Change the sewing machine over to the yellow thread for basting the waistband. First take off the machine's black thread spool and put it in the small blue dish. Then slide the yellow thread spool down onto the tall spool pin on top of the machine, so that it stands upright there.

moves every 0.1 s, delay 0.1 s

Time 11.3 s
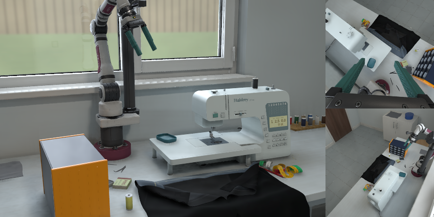C513 R485522578545588484441516421080

hold
R505501502500499500500
R512504505499498499497
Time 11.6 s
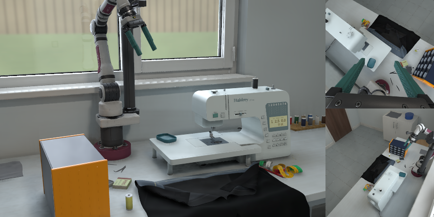C513 R485522578545588484441516421080

R523507510499495499500
R534509514498493498497
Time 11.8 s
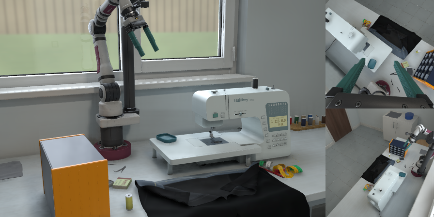C513 R490524580546588485444515419077

R542511518498491498500
R547513520498490497500
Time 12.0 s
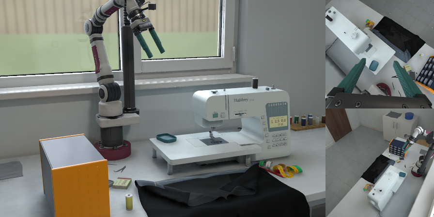C513 R498526584547587486449514415075

R549513521497490496500
R549513521497490496495
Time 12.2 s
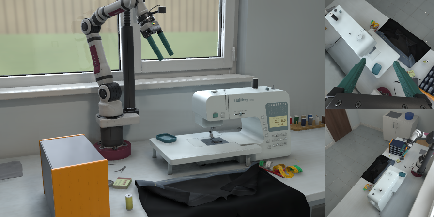C513 R508529588550586487455513412075

R548513521498489496500
R548513521498489496500
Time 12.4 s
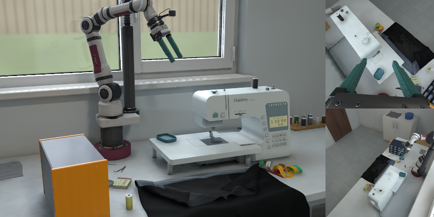C513 R518532592552585489462512408070

R549513521498489496500
R549513521498489496496
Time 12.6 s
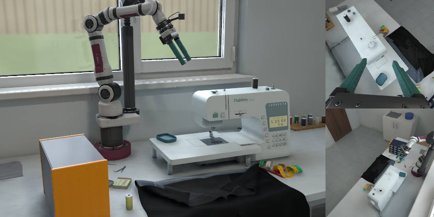C513 R529535597554584492469511405070

R549513521498489496500
R549513521498489496500
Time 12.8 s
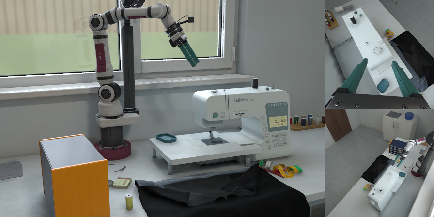C513 R539538601556583495477509403066

R549513521498490495500
R549513521497490495495
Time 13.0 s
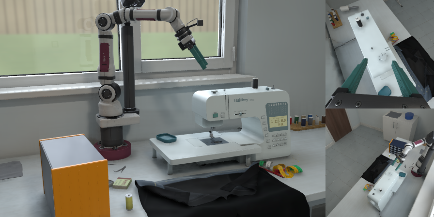C513 R549541606558582497484508402066

R548513520497489496500
R548513520498489496500
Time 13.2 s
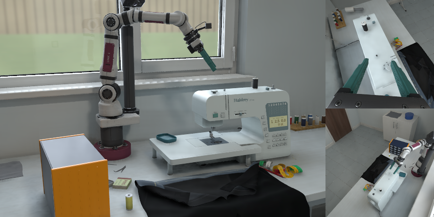C513 R559544610559581499491506401061

R549513521498489496500
R549513521498490496496
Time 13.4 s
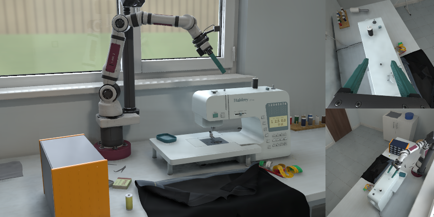C513 R569547615560580503499504400061

R547513520498490496500
R543512518498491496500
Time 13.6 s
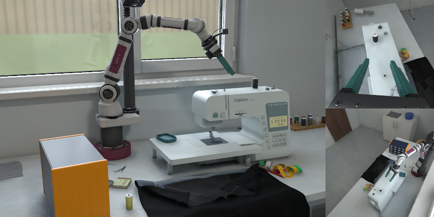C513 R579549619561579506506503400057

R535509514498493496500
R525506510499495497500
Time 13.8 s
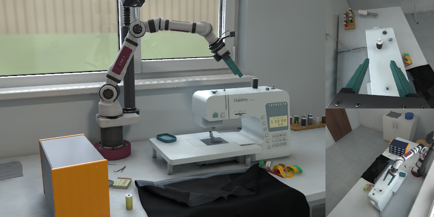C513 R586552622562578508511501401057

R514503506500496498500
R506501502500498498500
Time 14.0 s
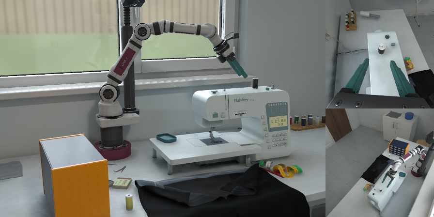C513 R590552624563577509514500401057

hold
hold
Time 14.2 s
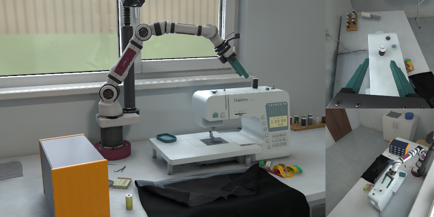C513 R590553624564577510515500401057

R506503500500500500496
R512506500500500500491
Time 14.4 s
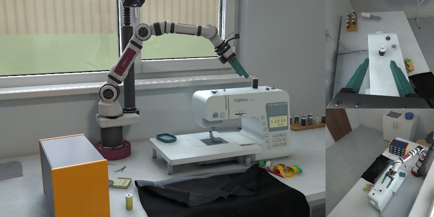C513 R591553624564577510515500401053

R517510500
R520512500500501499495
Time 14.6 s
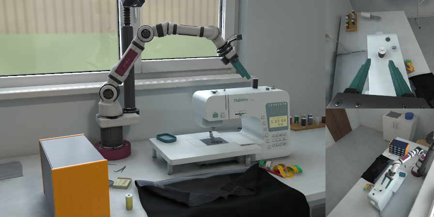C513 R594555624563577510515500401048

R522514500500501498500
R522513501500500498497
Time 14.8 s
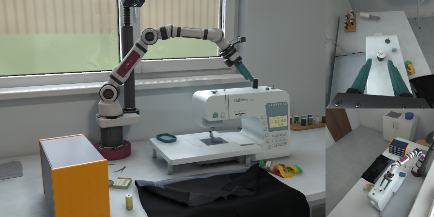C513 R599558624564576509514500401043

R518510501
R513507500
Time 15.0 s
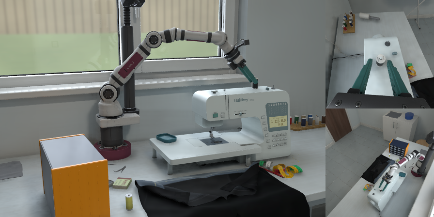C513 R603560624564576509514500401040

R507504500500501499500
hold
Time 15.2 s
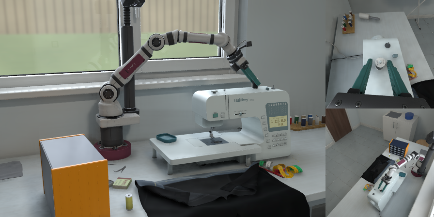C513 R605561624565576509514500401040

hold
hold
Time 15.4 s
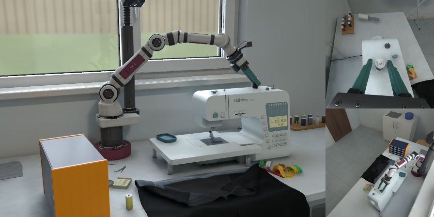C513 R605561624565576509513500401040

R500500499500500500460
hold
hold
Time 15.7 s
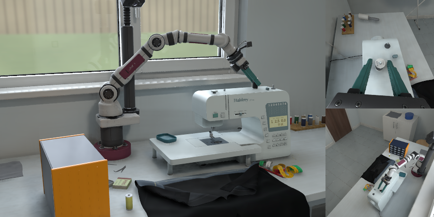C513 R605561624565576509513500401030

hold
hold
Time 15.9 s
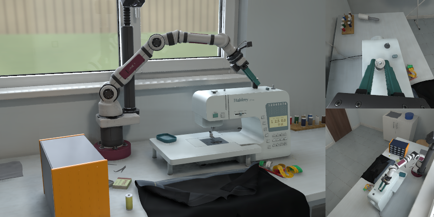C513 R605561624565576509513500401023

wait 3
R500492500
R500484500
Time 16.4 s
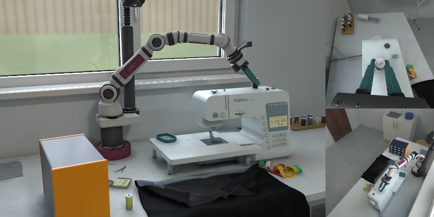C513 R605560624565576509513500401023

R500478500
R501474500
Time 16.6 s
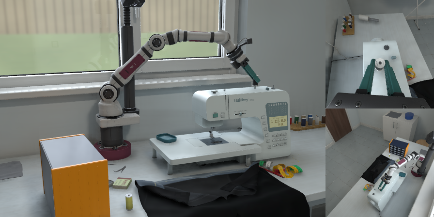C513 R604556624565576509513500401023

R501472500
R498473500
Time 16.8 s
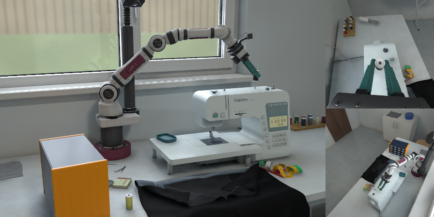C513 R605550624565576509513500401023

R487476500500498500500
R474479499500496500500
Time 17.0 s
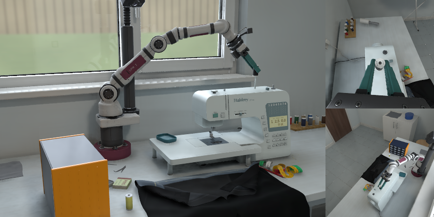C513 R602544624565576509514500401023

R460486497500493500500
R450493496500491501500
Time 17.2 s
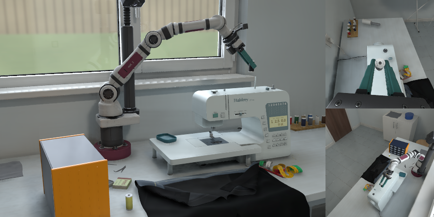C513 R595541624565575512519500402023

R445497495500491501500
R444498494500491502500
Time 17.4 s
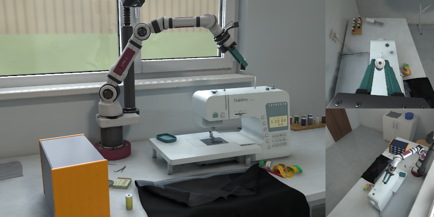C513 R584540622565574517525500403023

R445499492500491502500
R446501490500491502500
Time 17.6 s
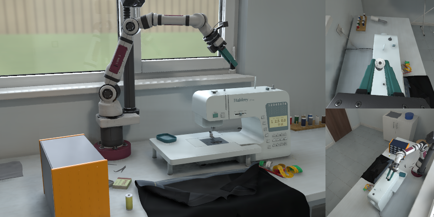C513 R572539621564574521531500405023

R446502489500491502500
R447503487500490502500
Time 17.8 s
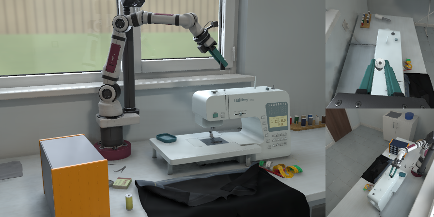C513 R561540618562574525537500407023

R448504485499490502500
R448506483499491502500
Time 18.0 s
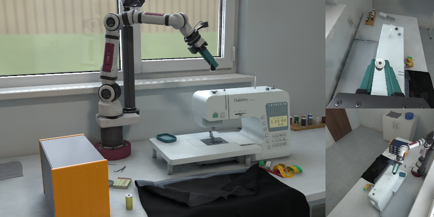C513 R550540615561574529544499410023

R449510482500491502500
R451514481500490502500
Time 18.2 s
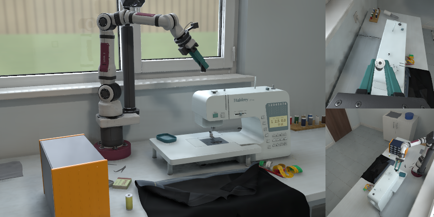C513 R539542611559574533549500413023

R454522483499490502500
R457530486499490502500
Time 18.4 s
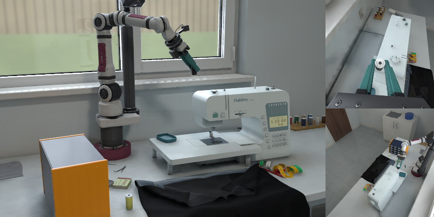C513 R529546607556574536555499417023

R461537490499489502500
R466542492499489502500
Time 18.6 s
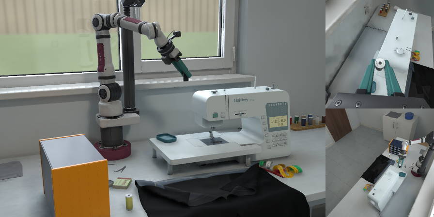C513 R521553605553574540561499421023

R471547495500489502500
R474550497500489502500
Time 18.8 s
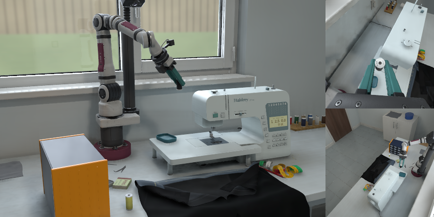C513 R515563604550574544567499426023

R478552499499490502500
R481552500499490502500
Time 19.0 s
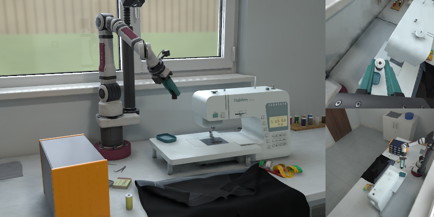C513 R510573603546575548572500431023

R483552502499491501500
R485552502499492501500
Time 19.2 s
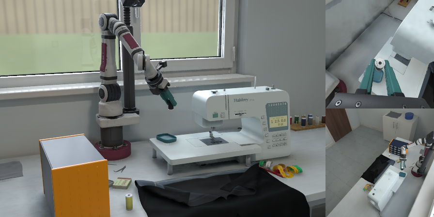C513 R507585604542575551577500436023

R489550502499493501500
R492545502499494501500
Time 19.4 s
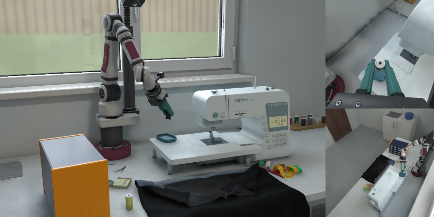C513 R505595604539575554581501441023

R495533501
R497522501
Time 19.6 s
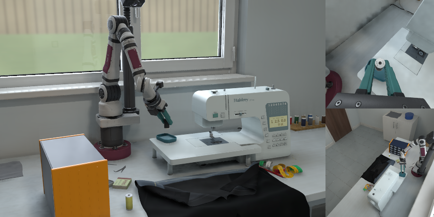C513 R503603605537575555582501443023

R499511500
R500503500499500500500
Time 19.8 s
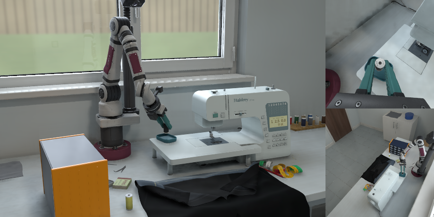C513 R503606605537575554582500443023

hold
hold
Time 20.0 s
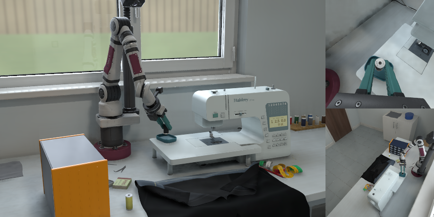C513 R503606605537576554582500443023

R500504500
R500508500
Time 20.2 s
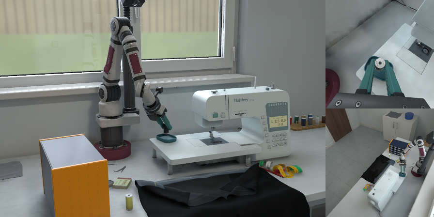C513 R503606605537576554582500443023

R500511500
R500512500
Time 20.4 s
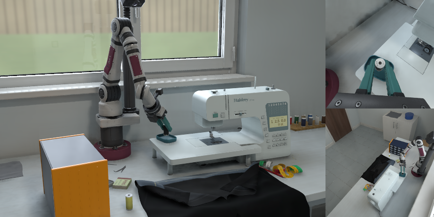C513 R503609605537575554582500443023

R500511500
R500508500
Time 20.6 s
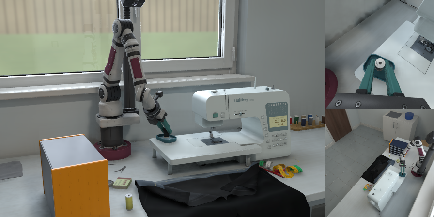C513 R503611605537575554582500443023

R500505500
hold
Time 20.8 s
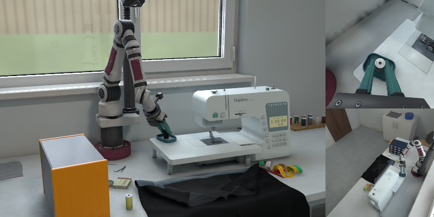C513 R503612605537575554582500443023

hold
R500500500
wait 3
R500500500500500500515
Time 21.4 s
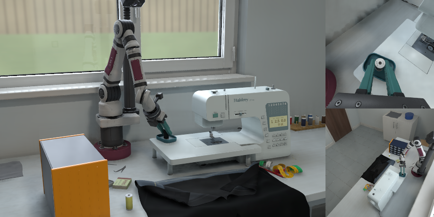C513 R503612605537575554582500443023

R500500500500500500514
hold
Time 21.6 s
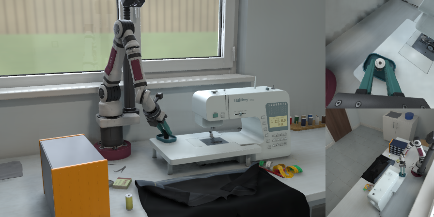C513 R503612605537575554582500443033

hold
hold
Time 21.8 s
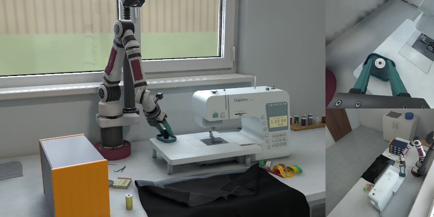C513 R503612605537575554582500443037

hold
R500494500
R500487499
R500477499
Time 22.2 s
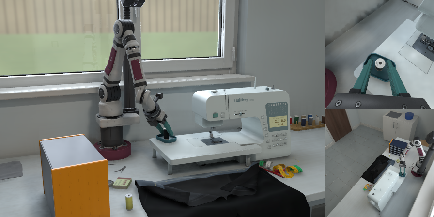C513 R503610605537575554582500443037

R500470498500501500503
R498468491500505500500
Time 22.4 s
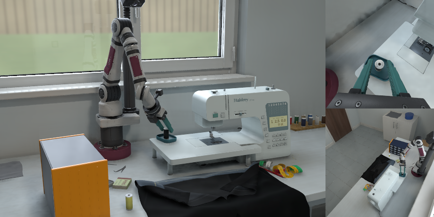C513 R503605604538576553582500443037

R496471481501510500506
R495484473501515500500
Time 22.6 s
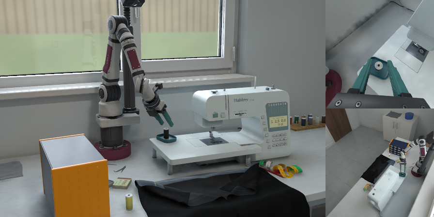C513 R503598602540576551579500439043

R494499468501518500503
R493507467500519500500
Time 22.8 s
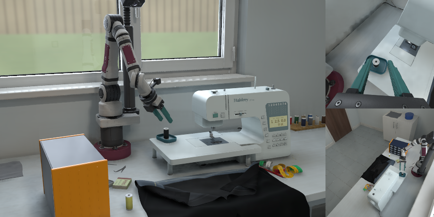C513 R502596596546576547571500430046

R492509466500520500503
R491510466500520500500
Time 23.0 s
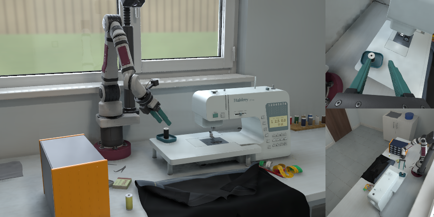C513 R500597589552575540561500421049

R491510465499520501503
R491510465499520501500
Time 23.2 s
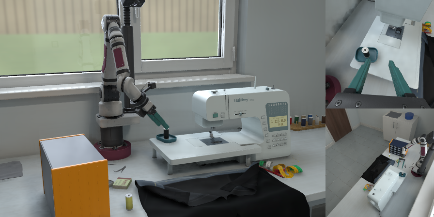C513 R498599582558575533549501413052

R491510465499520501500
R490510465499520501500
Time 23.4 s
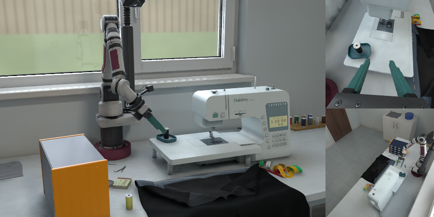C513 R496601574562575524536501407052

R489511466499520501503
R489511465499520500500
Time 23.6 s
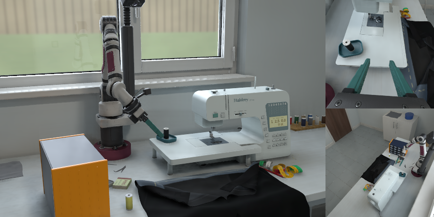C513 R494603567564575516523501403055

R489511465499520501500
R488511466499520501500
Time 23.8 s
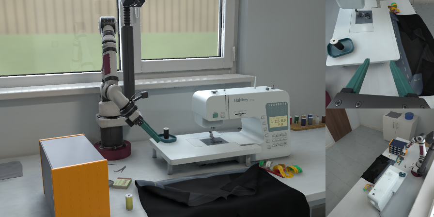C513 R492606560566575506509501400055

R487512466499520501500
R487513466500520501500
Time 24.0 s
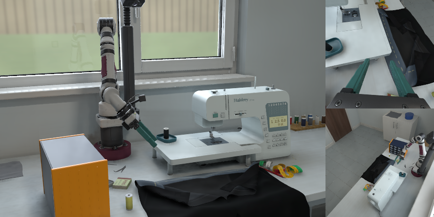C513 R490608553566575497495500400055

R487512466500521501500
R486512467499521501500
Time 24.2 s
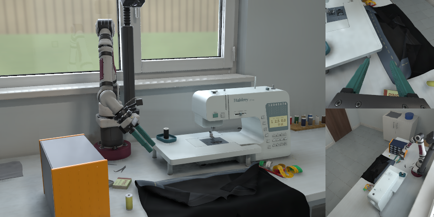C513 R488610546565575488481501402055

R486512467499520501500
R486511466499520501500
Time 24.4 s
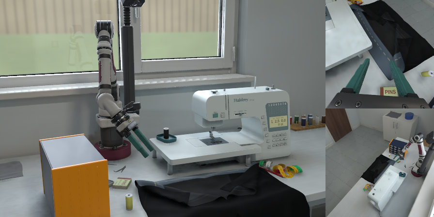C513 R485613539562575479467501406055

R486511466499521501500
R486511466499521501500
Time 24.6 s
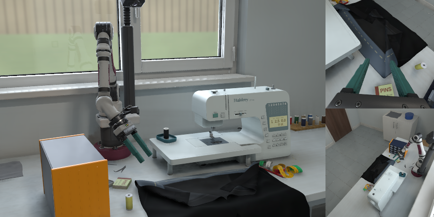C513 R482615532559575470454501411055

R487510466500520500500
R487510466500520500500
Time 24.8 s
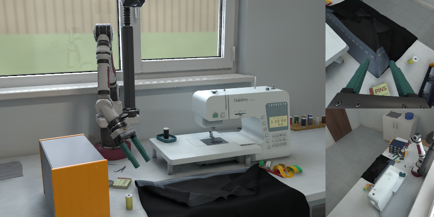C513 R480617525554576462442501419055

R486510466499520501500
R486509466499521501500
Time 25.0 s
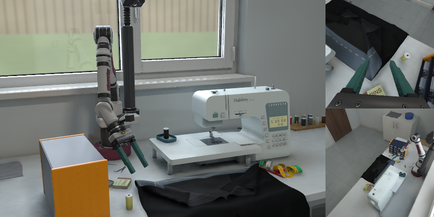C513 R477619518548575455431501428055

R486509466499520501500
R487509468500519501500
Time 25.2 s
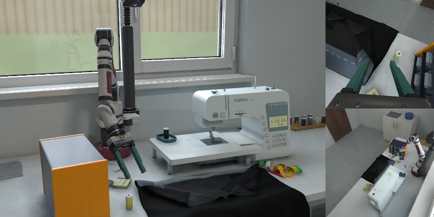C513 R474621510541575449421501438055

R489508472500518501500
R491506479500514501500
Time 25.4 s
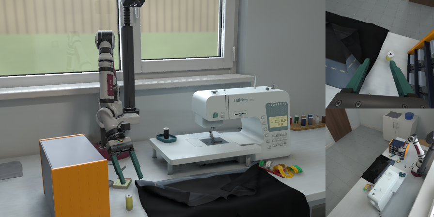C513 R472623504534576444414501449055

R493504486500509501500
R497502493499505500500
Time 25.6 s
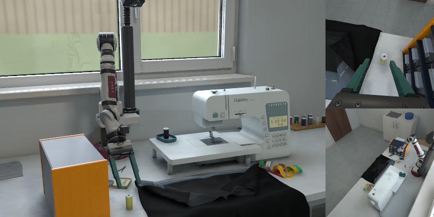C513 R470624500529576441410500457055

R499501497499502500500
hold
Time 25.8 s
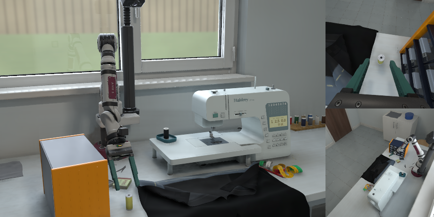C513 R470624499527575440409500459055

hold
R501506496
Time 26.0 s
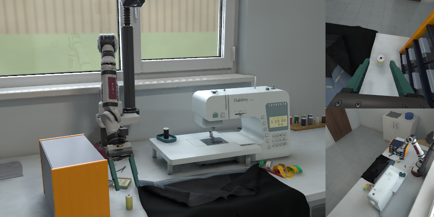C513 R470625499527575440409500459055

R502512492500500500493
R503518488
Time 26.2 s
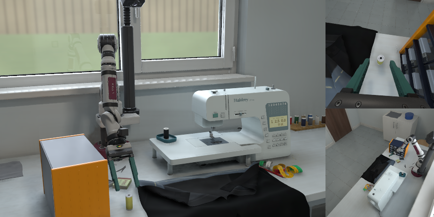C513 R470626497527575440409500459055

R503521487500500500491
R503518488
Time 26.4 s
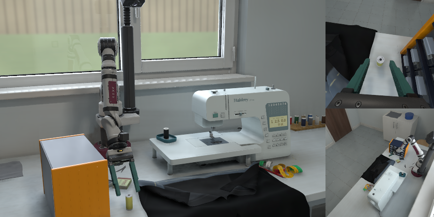C513 R471630495527576440409500459046

R502513491
R501507496
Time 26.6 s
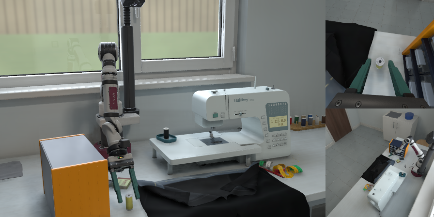C513 R472634492527576440409500459046

hold
R500500500
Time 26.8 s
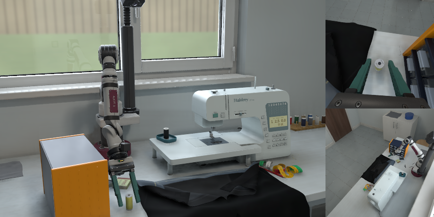C513 R472635492527576440409500459046

hold
R500500500500500500483
hold
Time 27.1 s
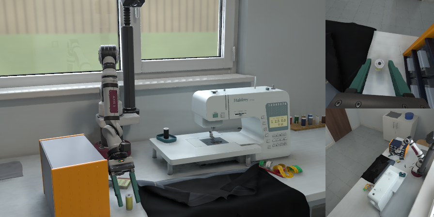C513 R472635492527575440409500459046

R501500500500500500460
R501500500500500500460
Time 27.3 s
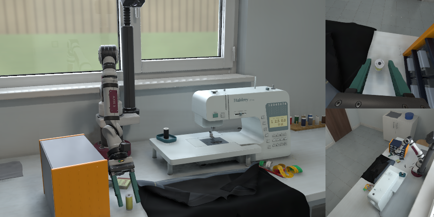C513 R472635492527575440409500459035

R501500500500500500473
R500500500
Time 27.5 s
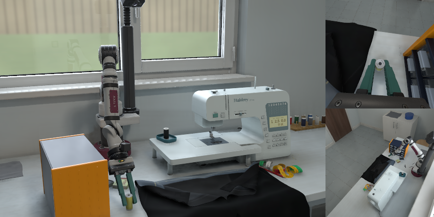C513 R472635492527575440409500459021

hold
hold
hold
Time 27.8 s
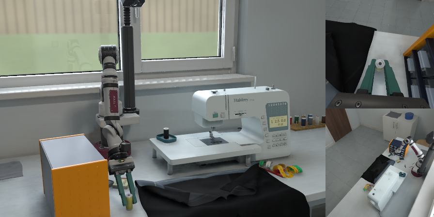C513 R472635492527575440409500459021

R500491502
R500481504
R504469510500498500500
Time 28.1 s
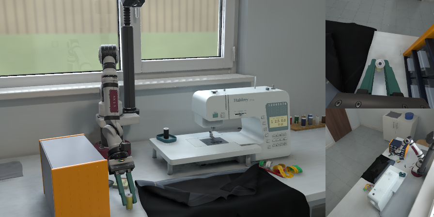C513 R472632492527575440409500459021

R510462516500495500500
R520461523500491500500
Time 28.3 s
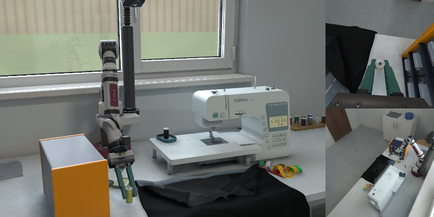C513 R473625495528575440409500458021

R529464529501488500500
R534466532501486500500
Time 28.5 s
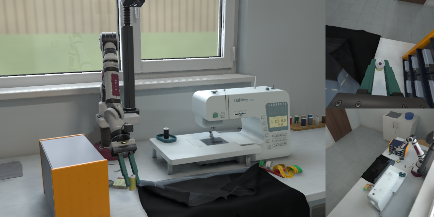C513 R477617500532575442413499451021

R535468533501486500500
R535468533500486499500
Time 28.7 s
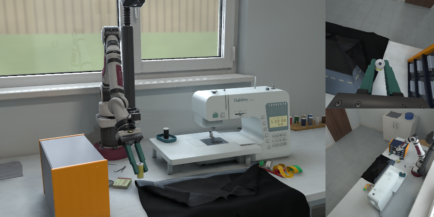C513 R484610507537576446418499443021

R536468533500486499500
R536469533501486499500
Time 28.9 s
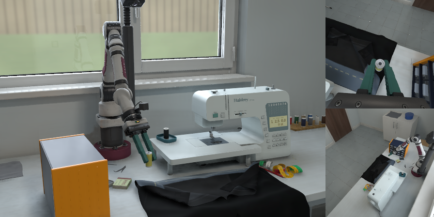C513 R492603514542575449423499436021

R536469532501487499500
R536469532501487499500
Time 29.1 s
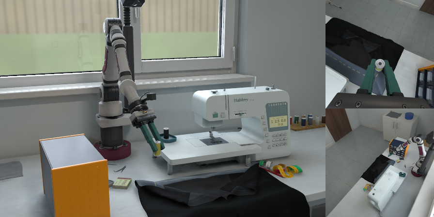C513 R499596520546575453430499429021

R536468532501487499500
R537468531501488500500
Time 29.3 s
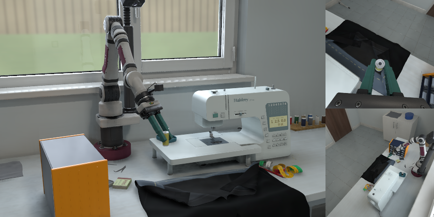C513 R506590527550575457436499423021

R537467530501488500500
R538467530501488499500
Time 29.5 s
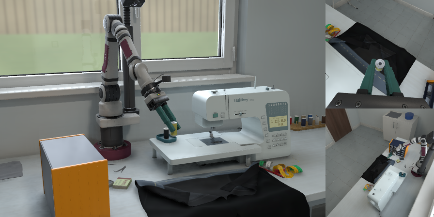C513 R514583534553576462442499418021

R539467529501489499500
R540468528501490499500
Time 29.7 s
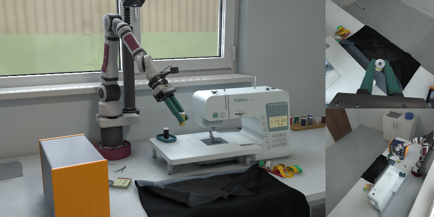C513 R521576540556576466449499414021

R540468528500490499500
R541469529500491499500
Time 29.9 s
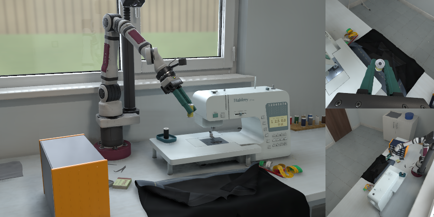C513 R529570546558576470455499411021

R542470529501491499500
R542473532501491499500
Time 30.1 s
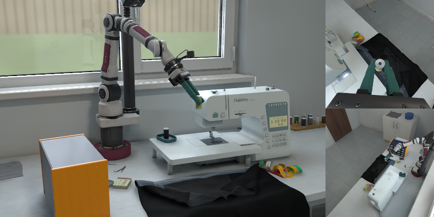C513 R538563552559576473460499408021

R541476534501491499500
R540479537500491499500
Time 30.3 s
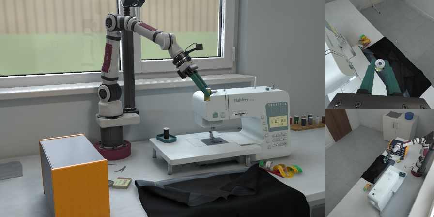C513 R546558558561576477466499406021

R540482539500490499500
R539483541501490499500
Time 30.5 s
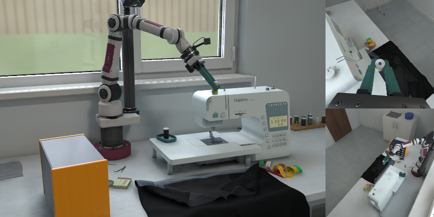C513 R554554566562576481471499404021

R538485542501490499500
R538486543501490499500
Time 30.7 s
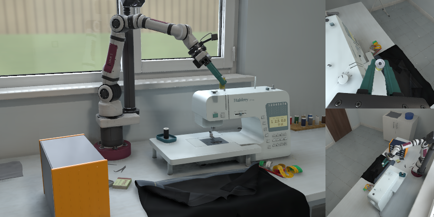C513 R562550574563576485478499402021

R537487543501490499500
R536489544501490498500
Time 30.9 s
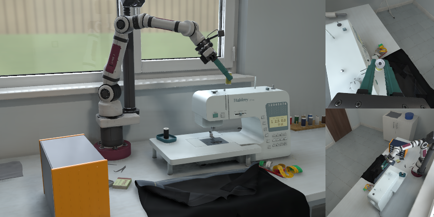C513 R570548583564576490484499401021

R536490545500490498500
R536491546500490499500
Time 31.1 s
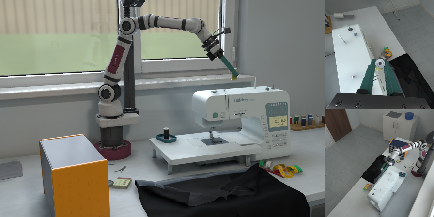C513 R577546593565576494491500400021

R535492546501490499500
R534493547501489499500
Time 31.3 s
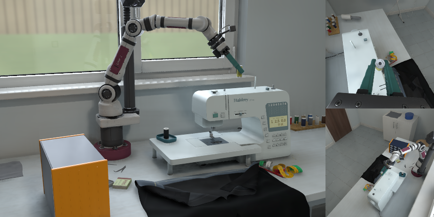C513 R584544602565576498498499400021

R534494547501490499500
R534499542501491499500
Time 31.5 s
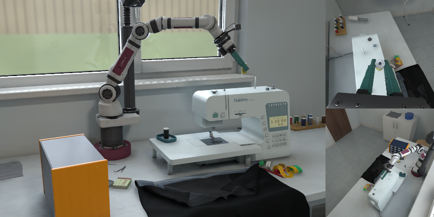C513 R591542612564576503505499400021

R533504535501493498500
R527507523500495498500
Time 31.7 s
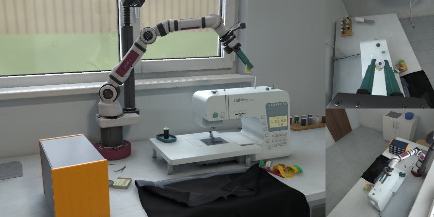C513 R598542620564577507511500401021

R519509511
R511507503
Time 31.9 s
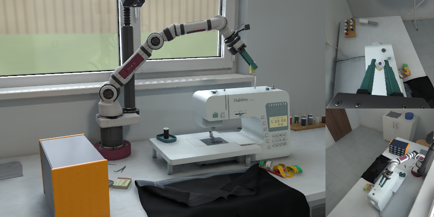C513 R602544624565576508513500401021

R505505501
R502502500
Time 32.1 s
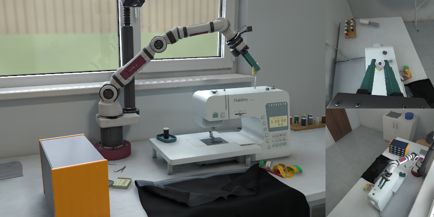C513 R604545624565576509514500401021

hold
hold
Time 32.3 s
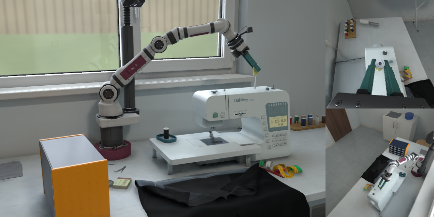C513 R605546624565575509514500401021

hold
R500502500
R501505500
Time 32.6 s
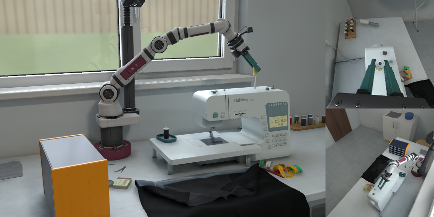C513 R605546624565575509514500401021

R501506500
R501506500
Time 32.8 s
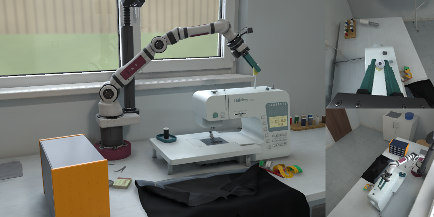C513 R605547624565575509514500401021

R501504500
R500504500
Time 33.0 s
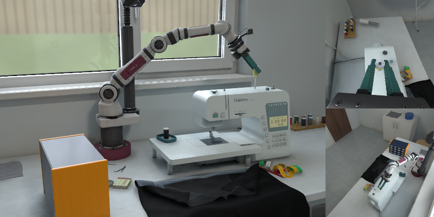C513 R605548624565575509514500401021

R500503500
hold
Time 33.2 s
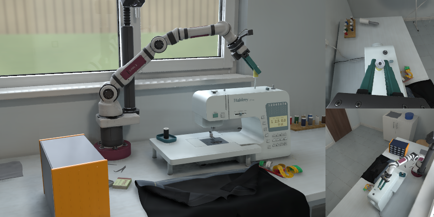C513 R605549624565575509514500401021

hold
R500505500
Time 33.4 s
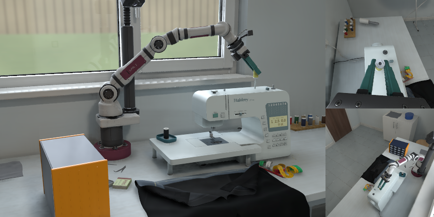C513 R605549624565575509514500401021

R500510500
R500515500
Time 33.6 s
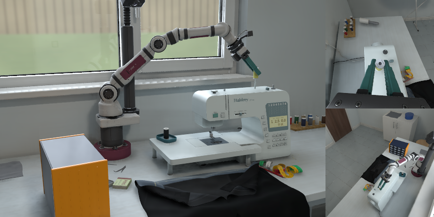C513 R605551624565575509514500401021

R500518500
R500520500
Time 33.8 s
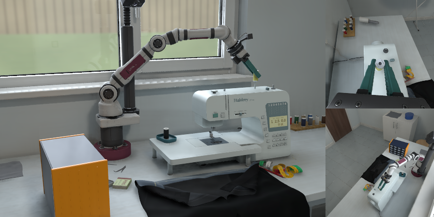C513 R605555624565575509514500401021

R500518500
R500515500
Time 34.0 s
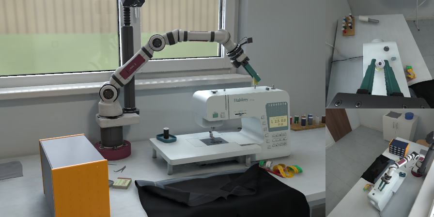C513 R605559624565575509514500401021

R499510500
R499505500
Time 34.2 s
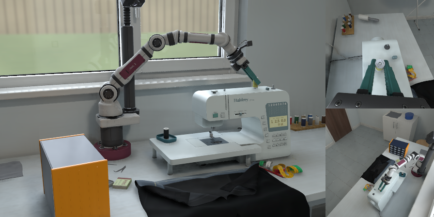C513 R605561624565575509514500401021

hold
hold
R500501500500500501529
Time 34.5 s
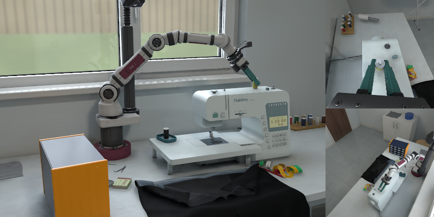C513 R605561624565575509514500401021

hold
hold
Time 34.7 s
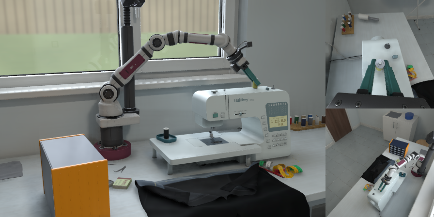C513 R605562624565576509514500401035

hold
hold
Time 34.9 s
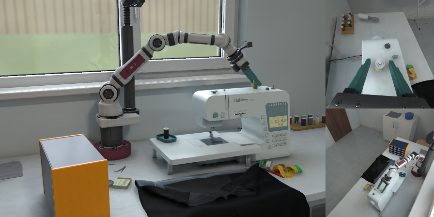C513 R605562624565576509514500401050

hold
R497497499500500500503
R490491498
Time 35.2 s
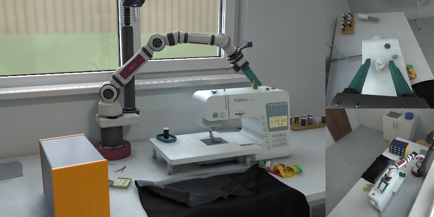C513 R605561624565576509514500401053

R480482497500500500508
R470473496
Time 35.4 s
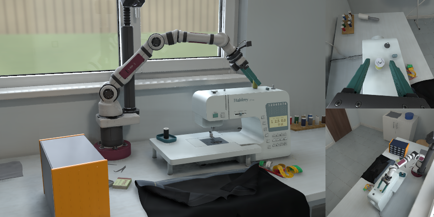C513 R602559624565576509514500401060

R464468496500500500507
R463467496
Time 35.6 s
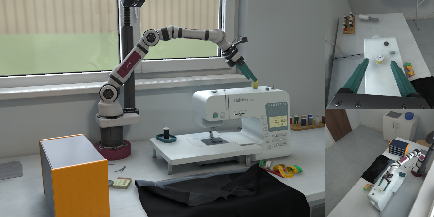C513 R595553623565575509514500401067

R468472496
R477479497
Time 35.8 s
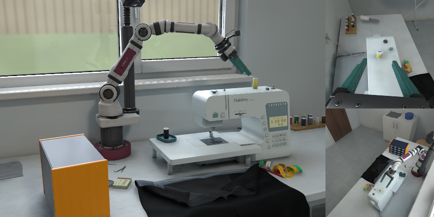C513 R588546622566575509513500401068

R486488498
hold
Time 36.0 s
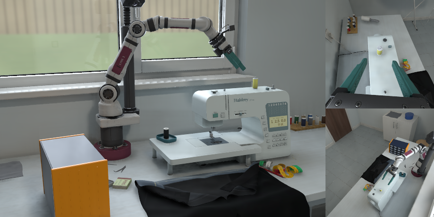C513 R583542621566575509514500401068

R499499500500500501503
hold
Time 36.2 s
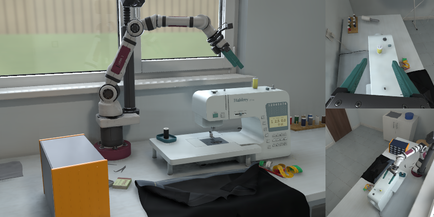C513 R583542621565575509514500401068

hold
hold
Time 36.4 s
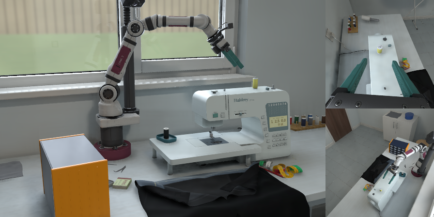C513 R583541621565576509514500401071

hold
hold
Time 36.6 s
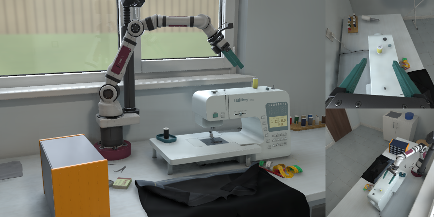C513 R583542621565576509514500401071

hold
hold
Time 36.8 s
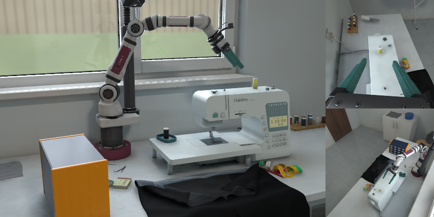C513 R583542621565576509514500401071

hold
hold
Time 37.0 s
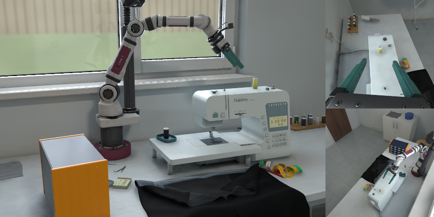C513 R583542621565576509514500401071

hold
hold
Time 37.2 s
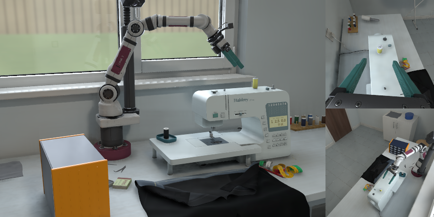C513 R583542621565576509514500401071

done
